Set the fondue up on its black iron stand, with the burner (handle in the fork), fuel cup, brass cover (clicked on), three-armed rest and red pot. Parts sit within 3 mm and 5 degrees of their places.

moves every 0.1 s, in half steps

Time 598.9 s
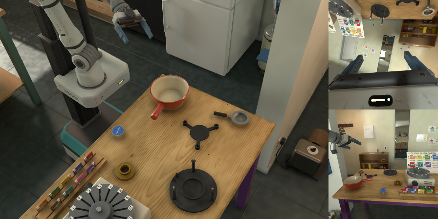C549 R463715531547541422576527560110e348694609

hold
B504500503
B513500511
B525501524
B535501537
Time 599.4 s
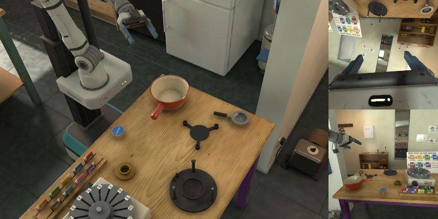C549 R471715529549540423574527562110e353694606

R504502499 B543501546
B548502554
R504500501 B548502558
B542501555
B534502549
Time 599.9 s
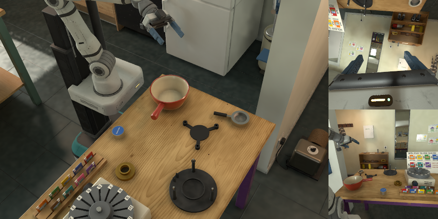C549 R499715529559541430566527570110e372694590

B523502539
B510502526
R494498500
hold
hold
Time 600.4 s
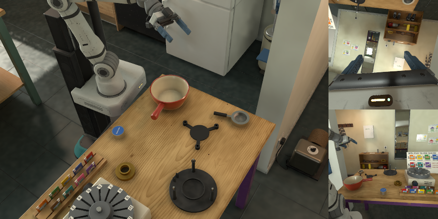C549 R505715532562540433562527574110e377694585

R503502497
hold
hold
hold
R505504497505504497500 B500500500
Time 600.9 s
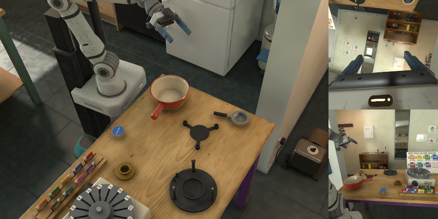C549 R505715532562541433562526574110e377694585

R512506495512508493500
R522510489520512487500
R524514488525516484500
R526516486527518482500
R528516487529518483496
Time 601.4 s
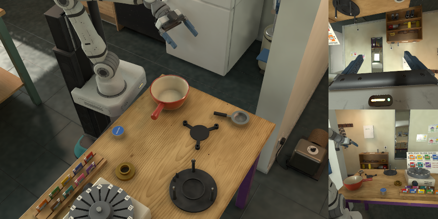C549 R511719529559547434574503567110e384692585

R528516487527518482500
R528514487527520482500
R528516487527520482500
R528516487528520481500
R526516488526520480500
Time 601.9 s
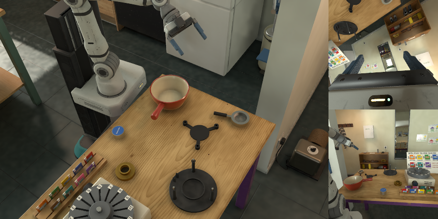C549 R519723525555554436583474549106e395690583

R528514489526520482500
R528514487526520482500
R528514487526522482500
R526516486526522482500
R528516487526522482500
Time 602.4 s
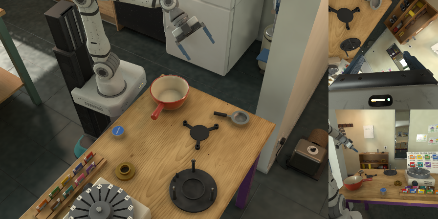C549 R526727522552560439584451523106e404689581

R528514487526522482500
R528514489526522482500
R526516488526522482500
R526516488526522482500
R528516489524522481500
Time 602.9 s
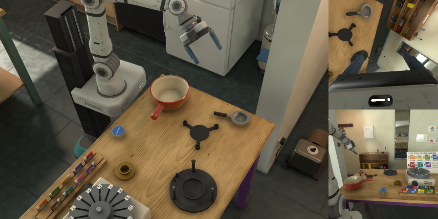C549 R534731519550565443576435492106e414689579

R528516489524522481500
R528516489526524482500
R528516489525524484500
R528516489523524483500
R528518489524524481500
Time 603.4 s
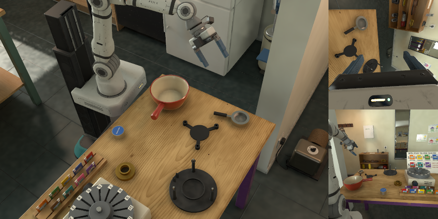C549 R541736516549570447559429462106e423690576

R526518488526524482500
R526518488525524484500
R527518491525524484500
R527518491523524483500
R527518491523524483500
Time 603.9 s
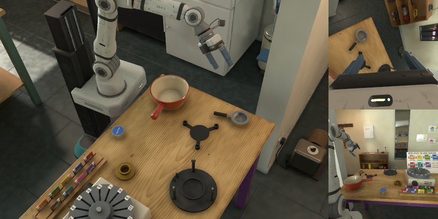C549 R548741513548574453537434435106e432691572

R527520491525524484500
R525524490524526486500
R525530490524526488500
R525536490524526488500
R523542490526526488500
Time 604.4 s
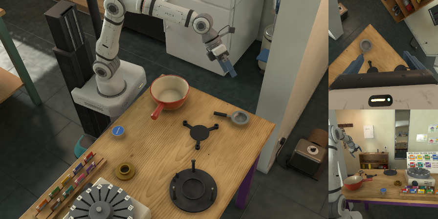C549 R555749510547578458511448415106e440694568

R521548491525526490500
R521552491525526492500
R519560491526528495500
R517568492526528497500
R517574492526528497500
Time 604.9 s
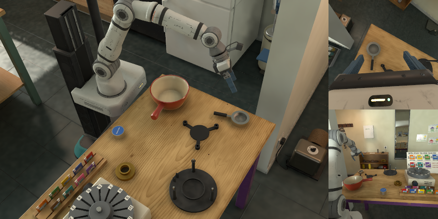C549 R561765508541585466485470406106e450699563

R516576494526528497500
R514582493525530498500
R514586493523530500500
R512588493522528502500
R510586492522528502500
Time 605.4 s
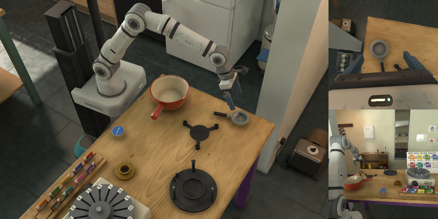C549 R564787506533591476459491409106e462706557

R510576494518524503500
R507564496516520502500
R504546499512514501500
R502528499506510500500
R502512501502504501500
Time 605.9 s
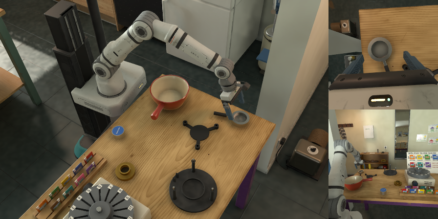C549 R566801506529594481446500416106e469713553

R500504500
R500500500500500500500
hold
R500502500
R506512502
R513526506
R519536507
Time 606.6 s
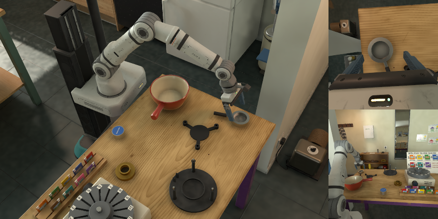C549 R567804506529594481446500416106e471715552

R517540505
R515538500
R512536495501500498460
R510528494501500498460
R505520495500500500460
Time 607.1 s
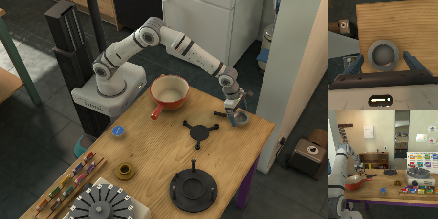C549 R571813506529594481446500416103e476720550

R502510499500500500460
R500502500500500500460
R500498500500500500460
R500498500500500500490
R500498500500500500490
R500498500500500500490
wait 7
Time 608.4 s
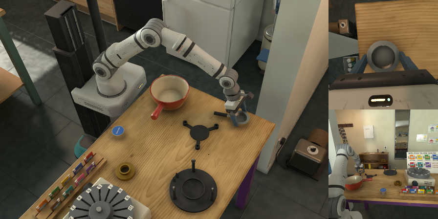C549 R572815506529594481446500416083e477721550

R498474501
R497448497
R491426481500502500500
R480422459500504500500
R468432435500506500500
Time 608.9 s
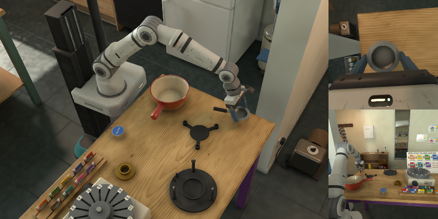C549 R570802501528594481445500417083e473717550

R458444416500506500500
R454456407500508500500
R453456405500508500500
R452456407498508499500
R450460406498508499500
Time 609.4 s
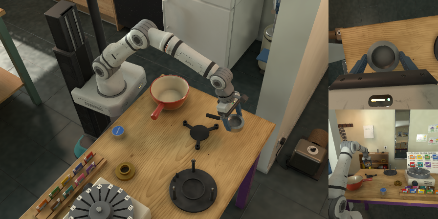C549 R558789478527594480439500421083e466716541

R446466407498508499500
R442472406500510500500
R440480407500510500500
R435488408500508500500
R431494411498508501500
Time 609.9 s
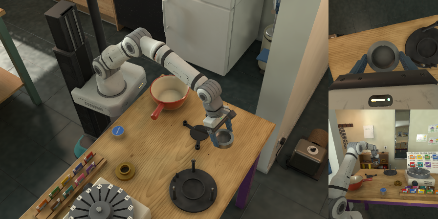C549 R543783453526594478433501425083e461719530

R428498413498508501500
R427506416500508500500
R425512418500510500500
R424514420498510499500
R427518423498508499500
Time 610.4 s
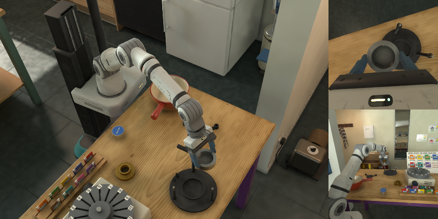C549 R523786430524594475428500431083e454723519

R437530434500506500500
R452544448500504500500
R469556467500504500500
R482558481
R491548494
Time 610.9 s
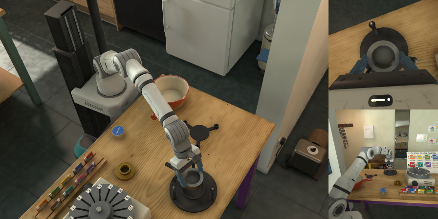C549 R512798417523594474425501434083e451729511

R496532499
R498514501
hold
hold
R500496500
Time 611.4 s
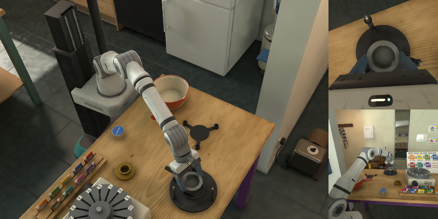C549 R512803417523594474425500434083e451729511

R502498501
R504508499
R509518498
R507524498
R502522501
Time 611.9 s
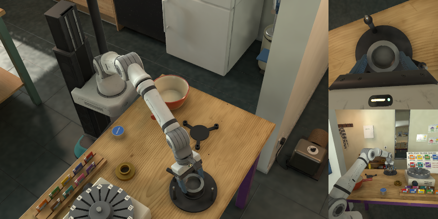C549 R513806417523594474425500434083e452731510

R499520502
R499518502
R499518502
R499514502
R500506500
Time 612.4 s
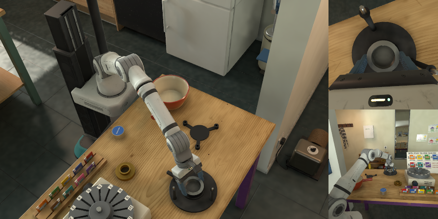C549 R513812417523594474425500434083e452733509

hold
R498500499499500502500
hold
hold
R500502500500500500511
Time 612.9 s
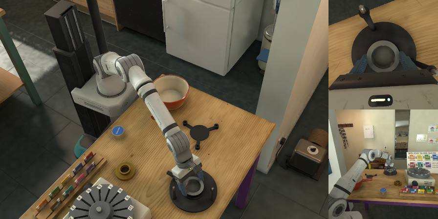C549 R513812417523594474425500434083e452733509

hold
hold
R500500500
hold
hold
hold
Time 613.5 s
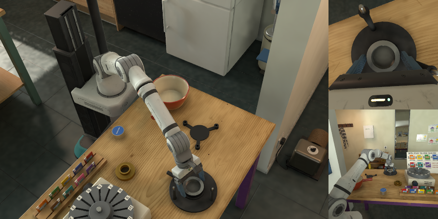C549 R513812417523594474425500434094e452733509

R500478500
R500452500
R499424502
R497408503500502500486
R483406516500504500500
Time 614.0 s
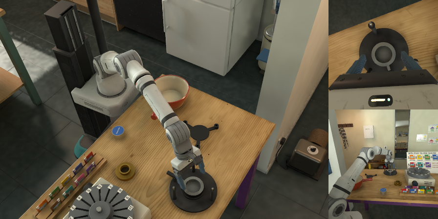C549 R513795417523594473424500435094e451729511

R467416532502506501500
R445448552502510501500
R429482564502512501500
R421502572502512501500
R420508574501514502500
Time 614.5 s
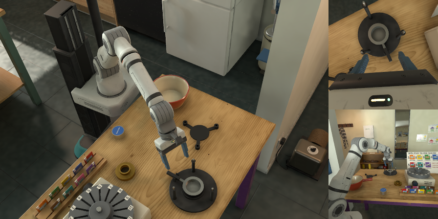C549 R496787433520594472418500442080e440711525

R420510574501514502500
R422508574502512501500
R420506574502512501500
R420508574502514501500
R423508573501514502500
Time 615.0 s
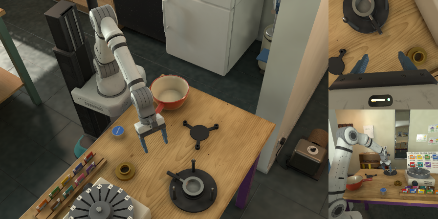C549 R475789452516594471412500453080e428697544

R421508572501514502500
R422508574502512501500
R422508574502512501500
R421508572502514501500
R421508572501514502500
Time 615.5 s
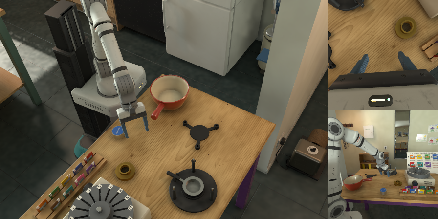C549 R453791472512594469407500464080e417690563

R420508574503514503500
R422508574502512501500
R423508571502512501500
R426510567501512502500
R441522551501510502500
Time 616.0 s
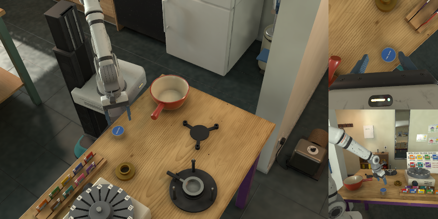C549 R433794491508595469403500475080e409689583

R459534530502508501500
R479536509
R494530498
R501516498
R501506498
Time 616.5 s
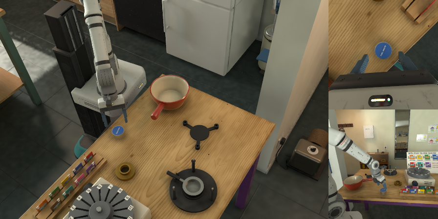C549 R429801493507595470403500478080e409689583

hold
hold
hold
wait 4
R503516495
R505532489
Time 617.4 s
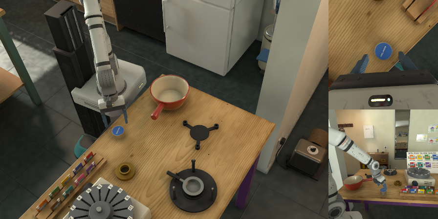C549 R430803492507595470403500478080e409689581

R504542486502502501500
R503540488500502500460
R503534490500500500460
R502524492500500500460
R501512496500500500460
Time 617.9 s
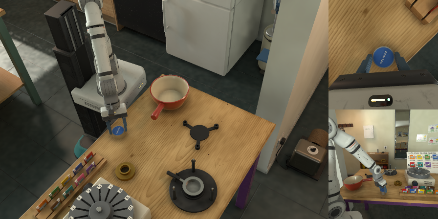C549 R430812489507595470402500479057e412689570

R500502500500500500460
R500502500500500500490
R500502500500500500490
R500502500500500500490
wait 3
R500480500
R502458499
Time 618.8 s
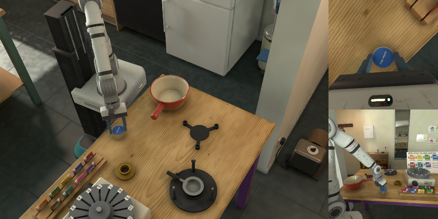C549 R431809489507595470402500479056e412689571

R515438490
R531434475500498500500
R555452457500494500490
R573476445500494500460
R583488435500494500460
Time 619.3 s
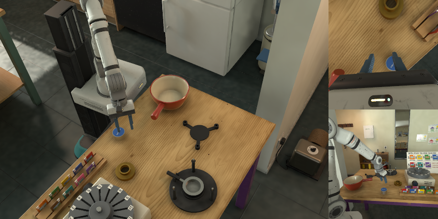C549 R444798479507595470403500475047e413689571

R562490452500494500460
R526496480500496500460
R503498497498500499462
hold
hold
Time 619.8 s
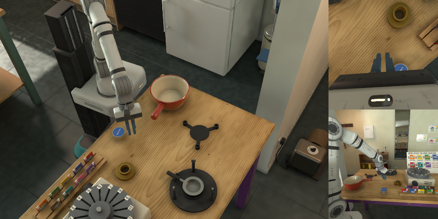C549 R449797475507595470404499474006e416690565

hold
hold
R484504514500502500540
R468508529498504499540
R449510544496506499540
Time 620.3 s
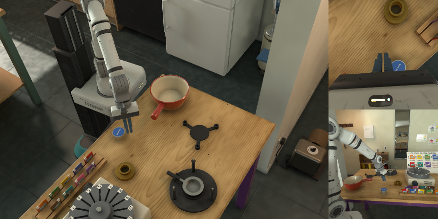C549 R445798479507595469403499476009e414690568

R438514554496508499540
R440516554498508499540
R450512547498506499540
R464510534498504499540
R473506522500504500539
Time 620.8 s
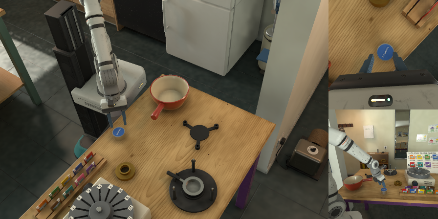C549 R432801491507594466402500481054e409689581

R487504509
hold
R499500502
hold
R501502498
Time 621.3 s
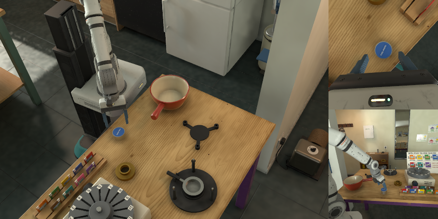C549 R430802492506594467402500482080e409689582

R502516492
R503530488
R502538486
R502538486498500499460
R503532488498500499460
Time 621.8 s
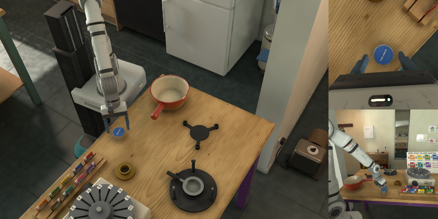C549 R431810488506594466402500482080e411689573

R502522492500500500460
R501512496500500500460
R501504498500500500460
R500500500500500500460
R500500500500500500490
R500500500500500500490
R500500500500500500490
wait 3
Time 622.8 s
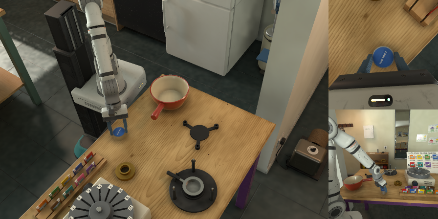C549 R431812488506594466402500482056e412689569

R500478500
R502456499
R513438491500498500500
R529436477
R554452459500496500500
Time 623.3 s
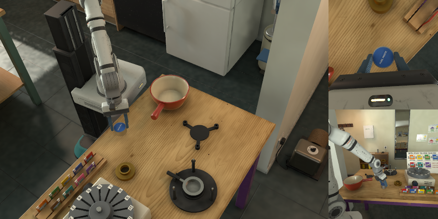C549 R436799484506594466402500481056e411689576

R574474447500492500500
R583486437500492500500
R583486437499492498500
R581488437499492498500
R580490434499492498500
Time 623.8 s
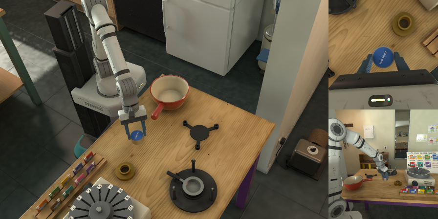C549 R457796468509594467403500474056e418691561

R579492430500492500500
R577492429500492500500
R575494429498492499500
R574494431498492499500
R575494429498492499500
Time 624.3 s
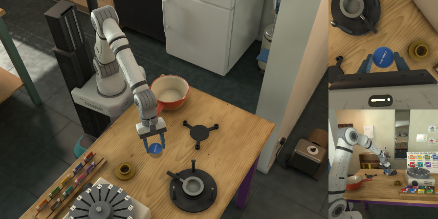C549 R478794449511594468406500467056e429698543

R577494429499492498500
R575494429501492498500
R574492431500492500500
R575494429498492499500
R575494429498492499500
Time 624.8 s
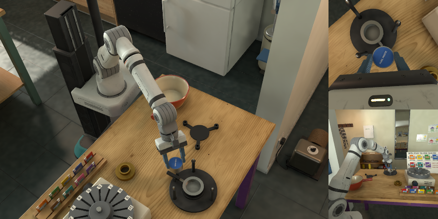C549 R498793430514594469408500460056e442710526

R572494430498492499500
R569498436498492499500
R555512450
R536528464499496498500
R519532482
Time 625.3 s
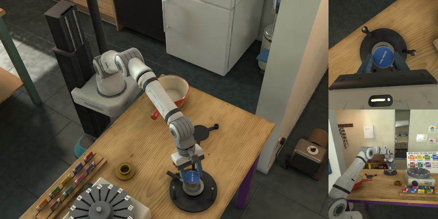C549 R513796417516594469411500455056e452728513

R506526493
R501512498
hold
hold
R499498502
R499500502
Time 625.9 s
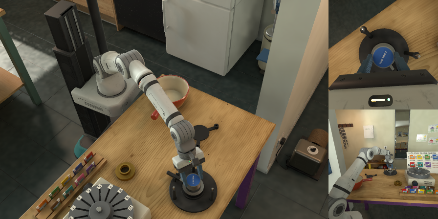C549 R513799416516594469411500455056e453730512

R499510502
R499520502
R499526502
R499522502
R499520502
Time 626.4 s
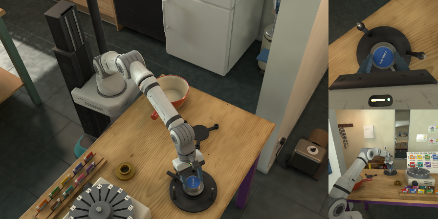C549 R513804417516594469411500455056e453730511

R499520502
R500518500
R500514500
R500508500
hold
hold
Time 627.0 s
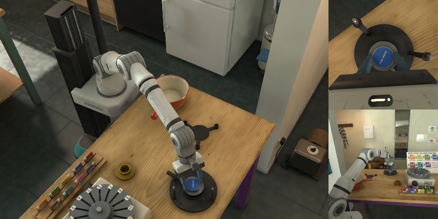C549 R513808417516594469411500455056e454731511

hold
R500502500502500501512
hold
hold
hold
hold
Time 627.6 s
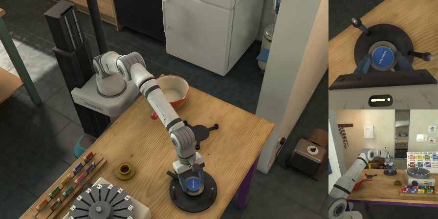C549 R513808417516594470411500455068e454732510

hold
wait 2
R500478500
R497456503
R479440515498502499500
R459444528500504500500
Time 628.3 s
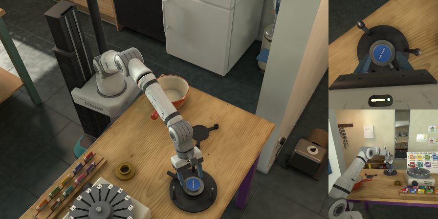C549 R510799419516594469410500456068e452728513

R435462543500508500500
R418486553499510502500
R410498559499510502500
R409498561500510500500
R409498561502510501500
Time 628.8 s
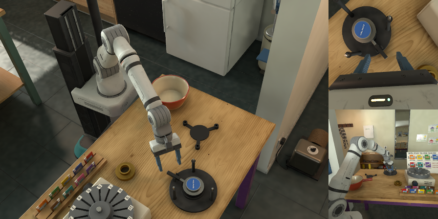C549 R488796433513594467407500464068e439709527

R409498561502510501500
R410498559502510501500
R406498556500510500500
R402498542499510502500
R397498529501510502500
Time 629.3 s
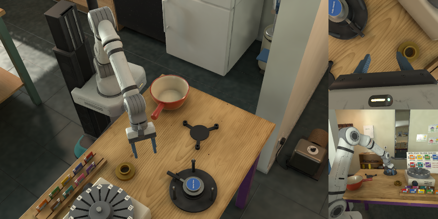C549 R463795447509594466404500472068e426698542

R397498508502510501500
R400500494502510501500
R419514485499508502500
R445528481499504502500
R471532484
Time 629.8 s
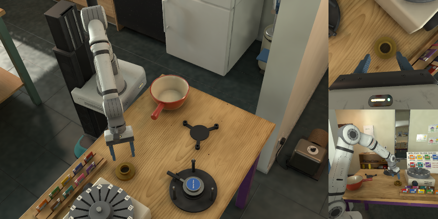C549 R442799444507594466402500479068e419696543

R489528487500502500500
R500516494
hold
hold
R502516494
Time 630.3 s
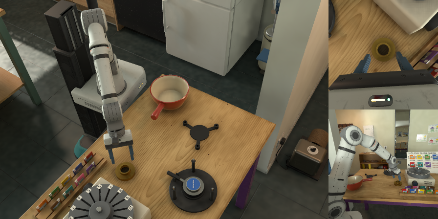C549 R441802443507594466402500479068e419697540

R504534486502500501500
R505544483
R504542485500500500460
R503534488500500500460
R502526492500500500460
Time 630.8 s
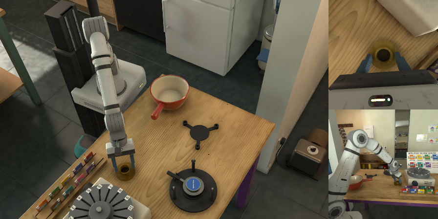C549 R442812439507594467402500479057e421701532

R502514494500500500460
R501506498500500500460
R500502500500500500490
R500502500500500500490
R500502500500500500490
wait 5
R500480500
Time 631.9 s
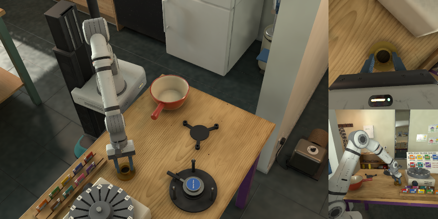C549 R442813439507594467402500479046e421702531

R504456501
R519434507500498500500
R538430514500496500500
R567446522500494500500
R590464526500492500500
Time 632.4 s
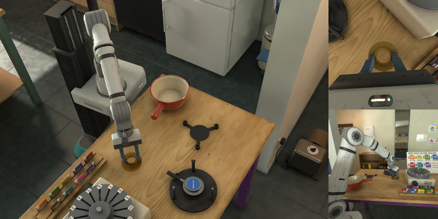C549 R453798443508594467403500476046e422698539

R602476515500490500500
R604478499500488500500
R600484475501488498500
R596488457501490498500
R593488446500490500500
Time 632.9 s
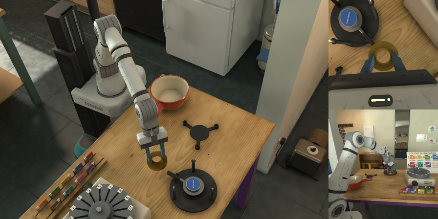C549 R480794438511594468406500467046e432703534

R592488442500490500500
R590490441499490498500
R588490441499490498500
R588488443498490499500
R585494446498492499500
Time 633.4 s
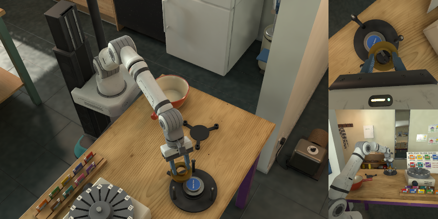C549 R504791422514594470409499458046e446718519

R568510456498494499500
R548524469501494498500
R525530484
R510526494498498499500
R502514501
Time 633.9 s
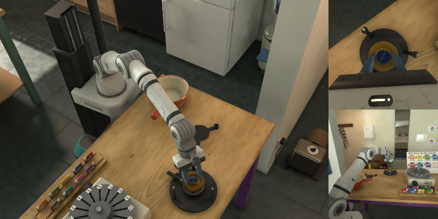C549 R513797417515594470411500455046e453730512

hold
hold
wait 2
R500510500
R500520500
R500524500
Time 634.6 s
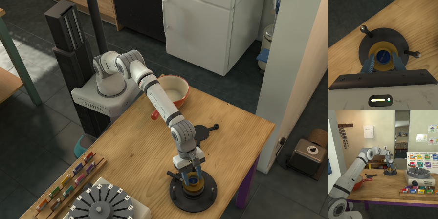C549 R513800417515594470411500455046e454730511

R500522500
R500524500
R500526500
R499524502
R499532502502500501500
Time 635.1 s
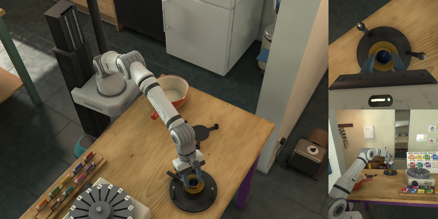C549 R513804417516594468411500455046e454731511

R499534502
R499530502
R499518502
R499506502
R499496502
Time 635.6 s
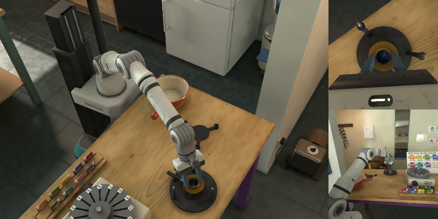C549 R513804417516594469411500455046e454731511

R499490502
R499488502
R500488500
hold
hold
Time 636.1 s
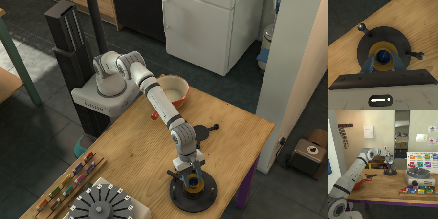C549 R513803417515594470411500455046e454731511

R499502502
R499506502
hold
hold
R499498502500500500513
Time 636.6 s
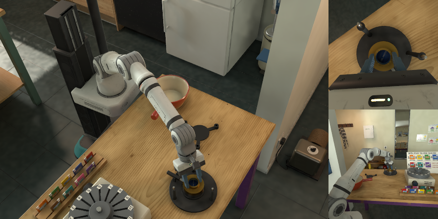C549 R513804417515594470411500455046e454731511

hold
hold
hold
hold
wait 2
R500478500
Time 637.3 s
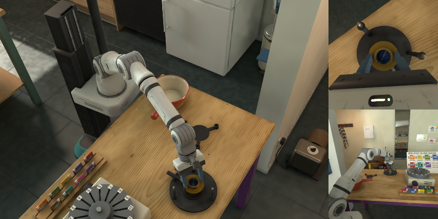C549 R513804417515594470411500455059e454731511

R499458502500500500540
R501444521500498500540
R503448544500494500540
R505468574499488498540
R508492593499486498539
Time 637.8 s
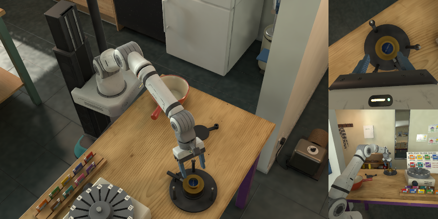C549 R514793426517594470413500451077e451721519

R508506603500484500500
R509508606500484500500
R507508605500484500500
R507506605500484500500
R510508604501484498500
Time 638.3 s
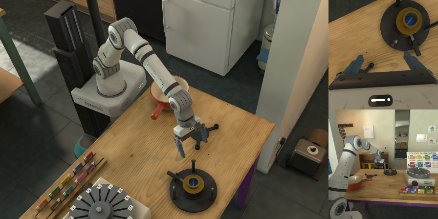C549 R516795453522593472421500438107e446706536

R510508604501484498500
R508508603500484500500
R508506603500484500500
R508508602500484500500
R510510596500486500500
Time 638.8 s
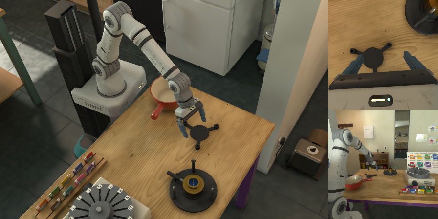C549 R518797481527593474431500428107e441698551

R511522573501488498500
R514534547501492498500
R511536520502496501500
R509528505
R504514499
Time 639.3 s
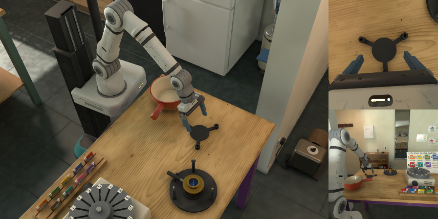C549 R521804492529593476436500423107e443698554

hold
hold
hold
R503516495
R507530489498498499500
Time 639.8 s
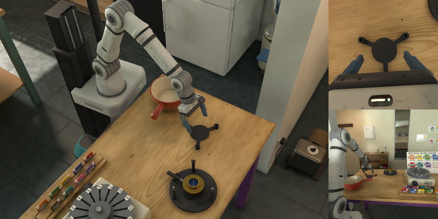C549 R521806492529593476436500423107e444699553

R509538488
R507536489
R508532492
R508528492
R508522494
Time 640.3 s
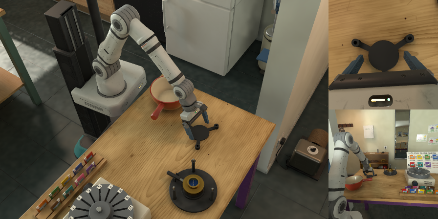C549 R524815489529593476436500423107e449702548

R505518495
R503512497
hold
hold
R500500500500500500460
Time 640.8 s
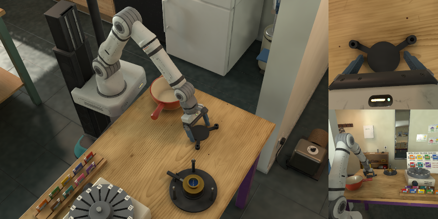C549 R524817488529593476436500423107e451704547

R500500500500500500460
R500500500500500500460
R500500500500500500460
R500500500500500500460
R500500500498500499460
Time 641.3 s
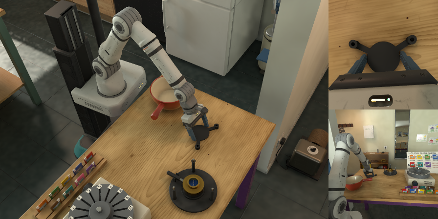C549 R524817488529593476436501423088e451704547

R500500500498500499490
R500500500499500502490
R500500500499500502490
hold
hold
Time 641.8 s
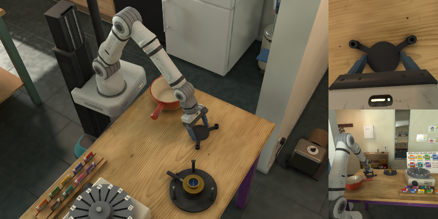C549 R524817489529593476436500423088e451704547

hold
hold
R500478500
R499454496500502500500
R499426481500508500500
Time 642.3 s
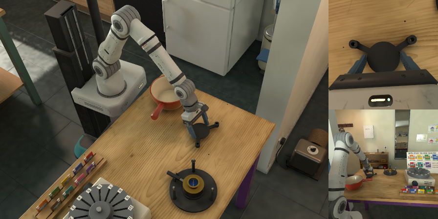C549 R524812488529593476435500424088e449702548

R496412460500516500500
R498414437500526500500
R496424420498532499500
R496430412498534499500
R495432412499536498500
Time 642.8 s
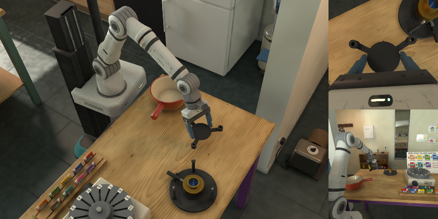C549 R524791469521593469418500443088e447702546

R491436409499536498500
R488444404498536499500
R484458398500538500500
R480470397500538500500
R476482396498536499500
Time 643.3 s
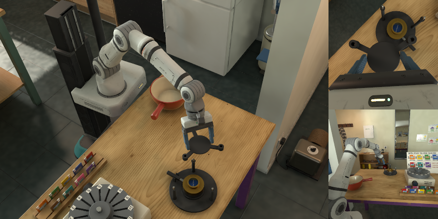C549 R520780442509593464403500474088e452711534

R472490395498536499500
R470498395498534499500
R472506402498532499500
R477518422498526499500
R485530446498518499500
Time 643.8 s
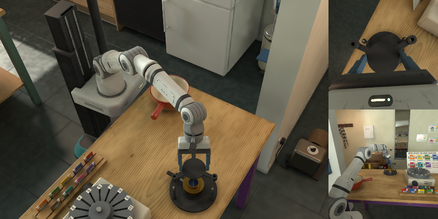C549 R513783418499593463400500503088e457729516

R493532473498510499500
R496526491
R498512499
hold
hold
hold
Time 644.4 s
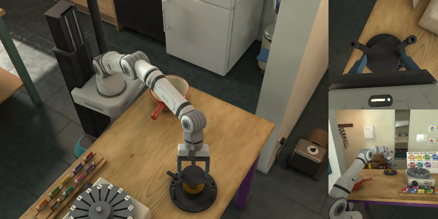C549 R512788415498592462400500505088e458733513

hold
hold
hold
R498496501
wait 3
R501506502
R501514502
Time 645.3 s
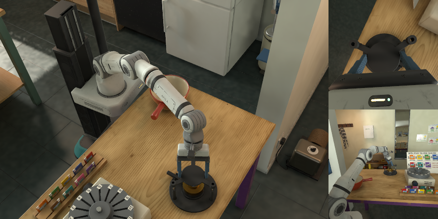C549 R512789416498593462400500505088e458733513

R502518501
R500516500
R499516502
R499514502
R499512502
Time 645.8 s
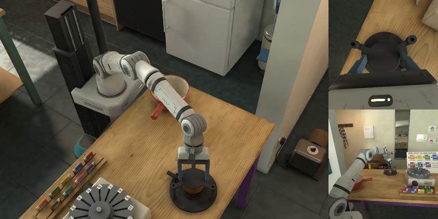C549 R513794416498592462400500505088e458733513

R499510502
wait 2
R500500500
hold
R498502499500498500512
hold
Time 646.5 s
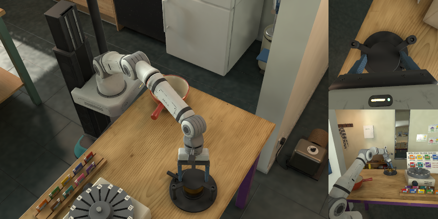C549 R513796416498592462400500505089e458733513

hold
R500498500
hold
hold
hold
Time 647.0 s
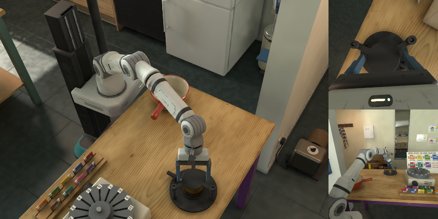C549 R512796416498592462400500505100e458733513

R500478500
R499454504500500500460
R491442527502496499460
R480446551504490499460
R469464577507486498460
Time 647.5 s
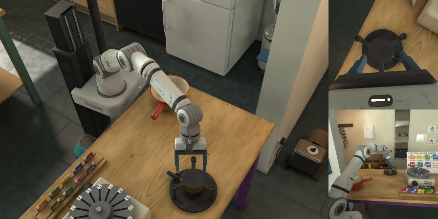C549 R510784423501593464400500500085e455725517

R467486595507482496460
R462498604507478496460
R461498608509478498462
R462498606509480498500
R462498606509480496500
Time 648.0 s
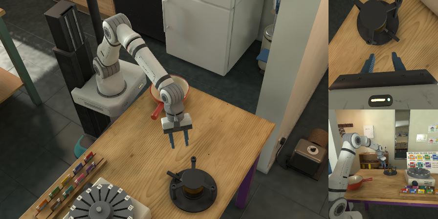C549 R500783450510595471402505481040e441704537

R460498605509478496500
R460498605509478496500
R462500606509480498500
R462500606509480498500
R462498606509478496500
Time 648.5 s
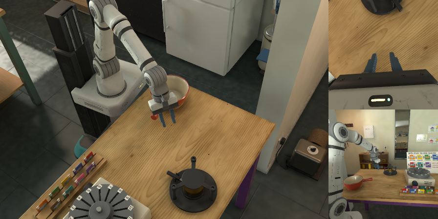C549 R489783479518596480408510463033e427693557

R462498606509478496500
R460498605509480498500
R458498605509480498500
R458496605511478497500
R456496604511478497500
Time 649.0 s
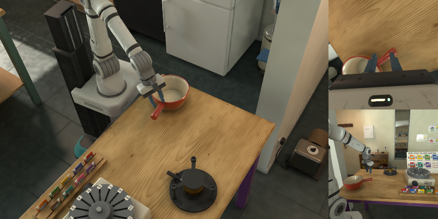C549 R478783507525597491417516447033e412689577

R457496600509480496500
R460498597509480498500
R471510579507482498500
R484526560506488500500
R498532532504494499500
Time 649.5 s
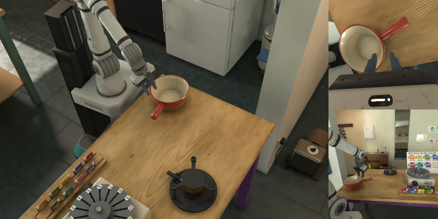C549 R470786528527596500426521437033e400690592

R503528511502496501500
R504516501
hold
R500500500
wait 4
R502500499
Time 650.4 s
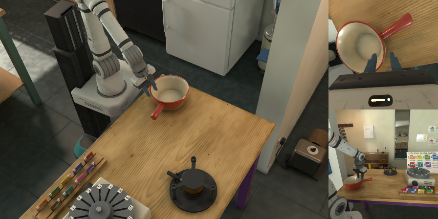C549 R470789528527596501426521436033e401690591

hold
R500500500
hold
hold
R502518501
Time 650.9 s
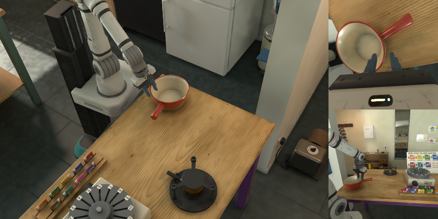C549 R470789528527596501426521436033e401690590

R504536499
R508546500
R510546501
R512546501
R512546501501500498466
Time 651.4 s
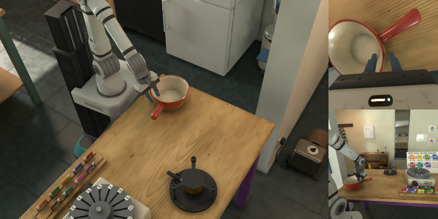C549 R473800528527596501426521436033e406689584

R512538501
R508528500500500500500
R504516499
hold
hold
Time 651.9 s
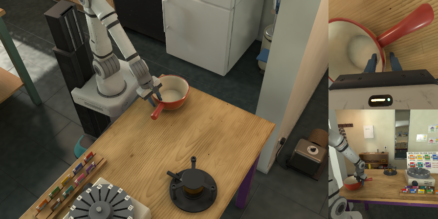C549 R474807528527596501427522436033e411689579

hold
hold
hold
hold
hold
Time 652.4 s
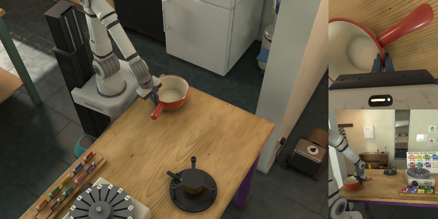C549 R474807528527596501426522436008e411689579

R500476500
R501452498500502500500
R504426485501508498500
R506412470502518494500
R510424449502528494500
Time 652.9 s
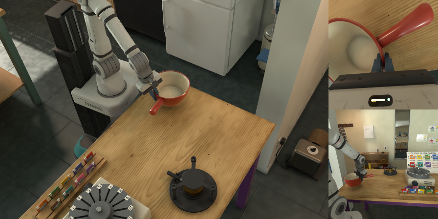C549 R475795525525597499422520440008e406689584

R511444435502536494500
R515460427501538496500
R515462429501538496500
R516462432500538494500
R517464430500538494500
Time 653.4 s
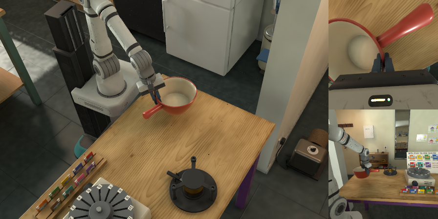C549 R478784507523597490406519471008e411689578

R519470428502538494500
R523472428500538494500
R526476426500538494500
R525478428500536494500
R525478428499536496500
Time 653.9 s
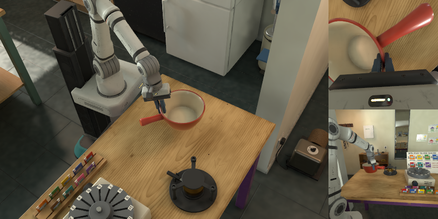C549 R484779487517597483402519507008e420690567

R526478426497536495500
R525478428498536493500
R525478428498538493500
R525478428497538495500
R525480428497536495500
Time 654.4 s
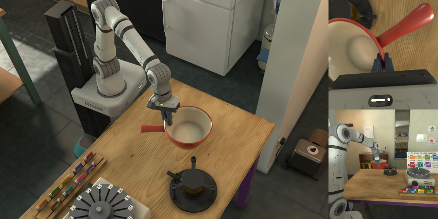C549 R490776468509597478411518541008e430695552

R525480428495536495500
R525478428495538495500
R525476428495536495500
R525478428495536495500
R523478430495536497500
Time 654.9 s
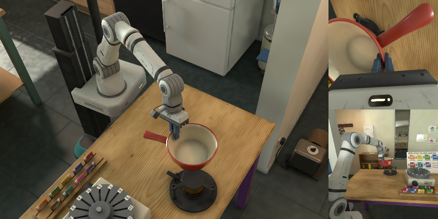C549 R497772448501597476431518570008e441704537

R524482434495534497500
R519498443495528497500
R514514456495522497500
R509520475495512497500
R505518491
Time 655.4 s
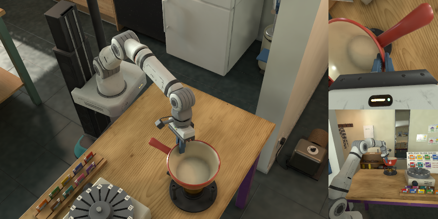C549 R501775435495597476450518585008e449716524

R500506500
hold
R500490500
R499490502492500498500
hold
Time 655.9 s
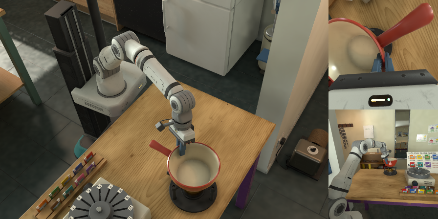C549 R502777435495597475450519584008e449716525

hold
R500492500
hold
R500498500493500496500
R498506499
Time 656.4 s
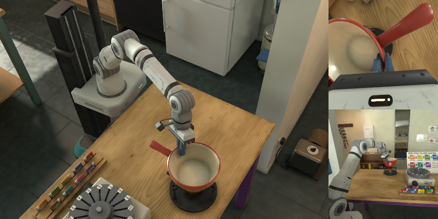C549 R502778435496596474450521584008e449715525

R498512499492502498500
R501514498
R502512501
R499508502
R498504501
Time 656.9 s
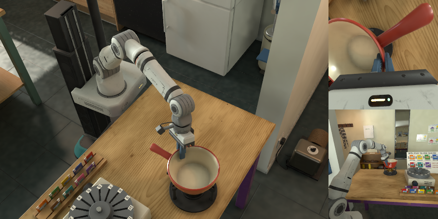C549 R501784435495596473451521584008e449715525

hold
hold
R501500498500500500522
hold
hold
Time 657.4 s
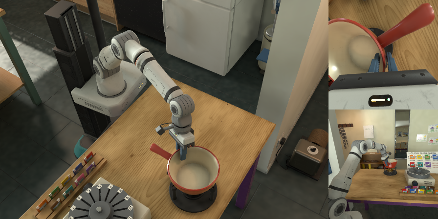C549 R501784434496596473451521584023e449715524

hold
hold
hold
hold
hold
R500480506
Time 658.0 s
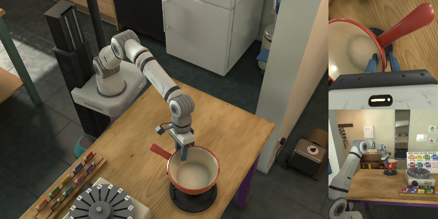C549 R501784435496596473451521584030e449715525

R500456515500500500540
R497432526
R493422535
R481424549
R469434560
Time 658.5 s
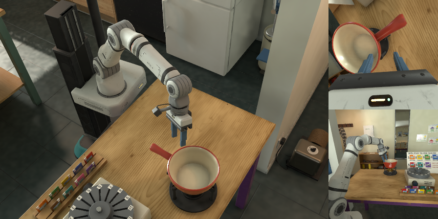C549 R499766444496596473451522584058e445708532

R466448559
R471458548
R481470534
R488480522
R493490511
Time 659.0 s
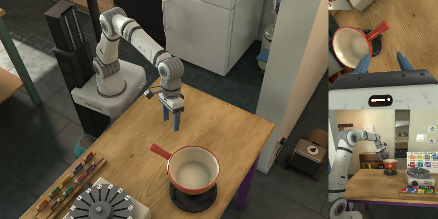C549 R493757454496596473451522584070e438700543

hold
hold
hold
hold
hold
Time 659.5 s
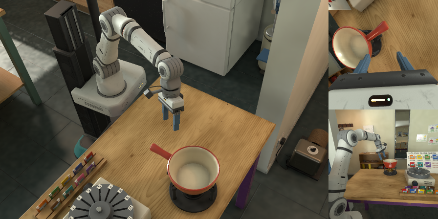C549 R493757454496596473451522584070e438700543

hold
hold
hold
hold
hold
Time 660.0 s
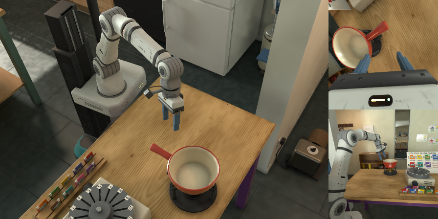C549 R493757454496596473451522584070e438700543

done
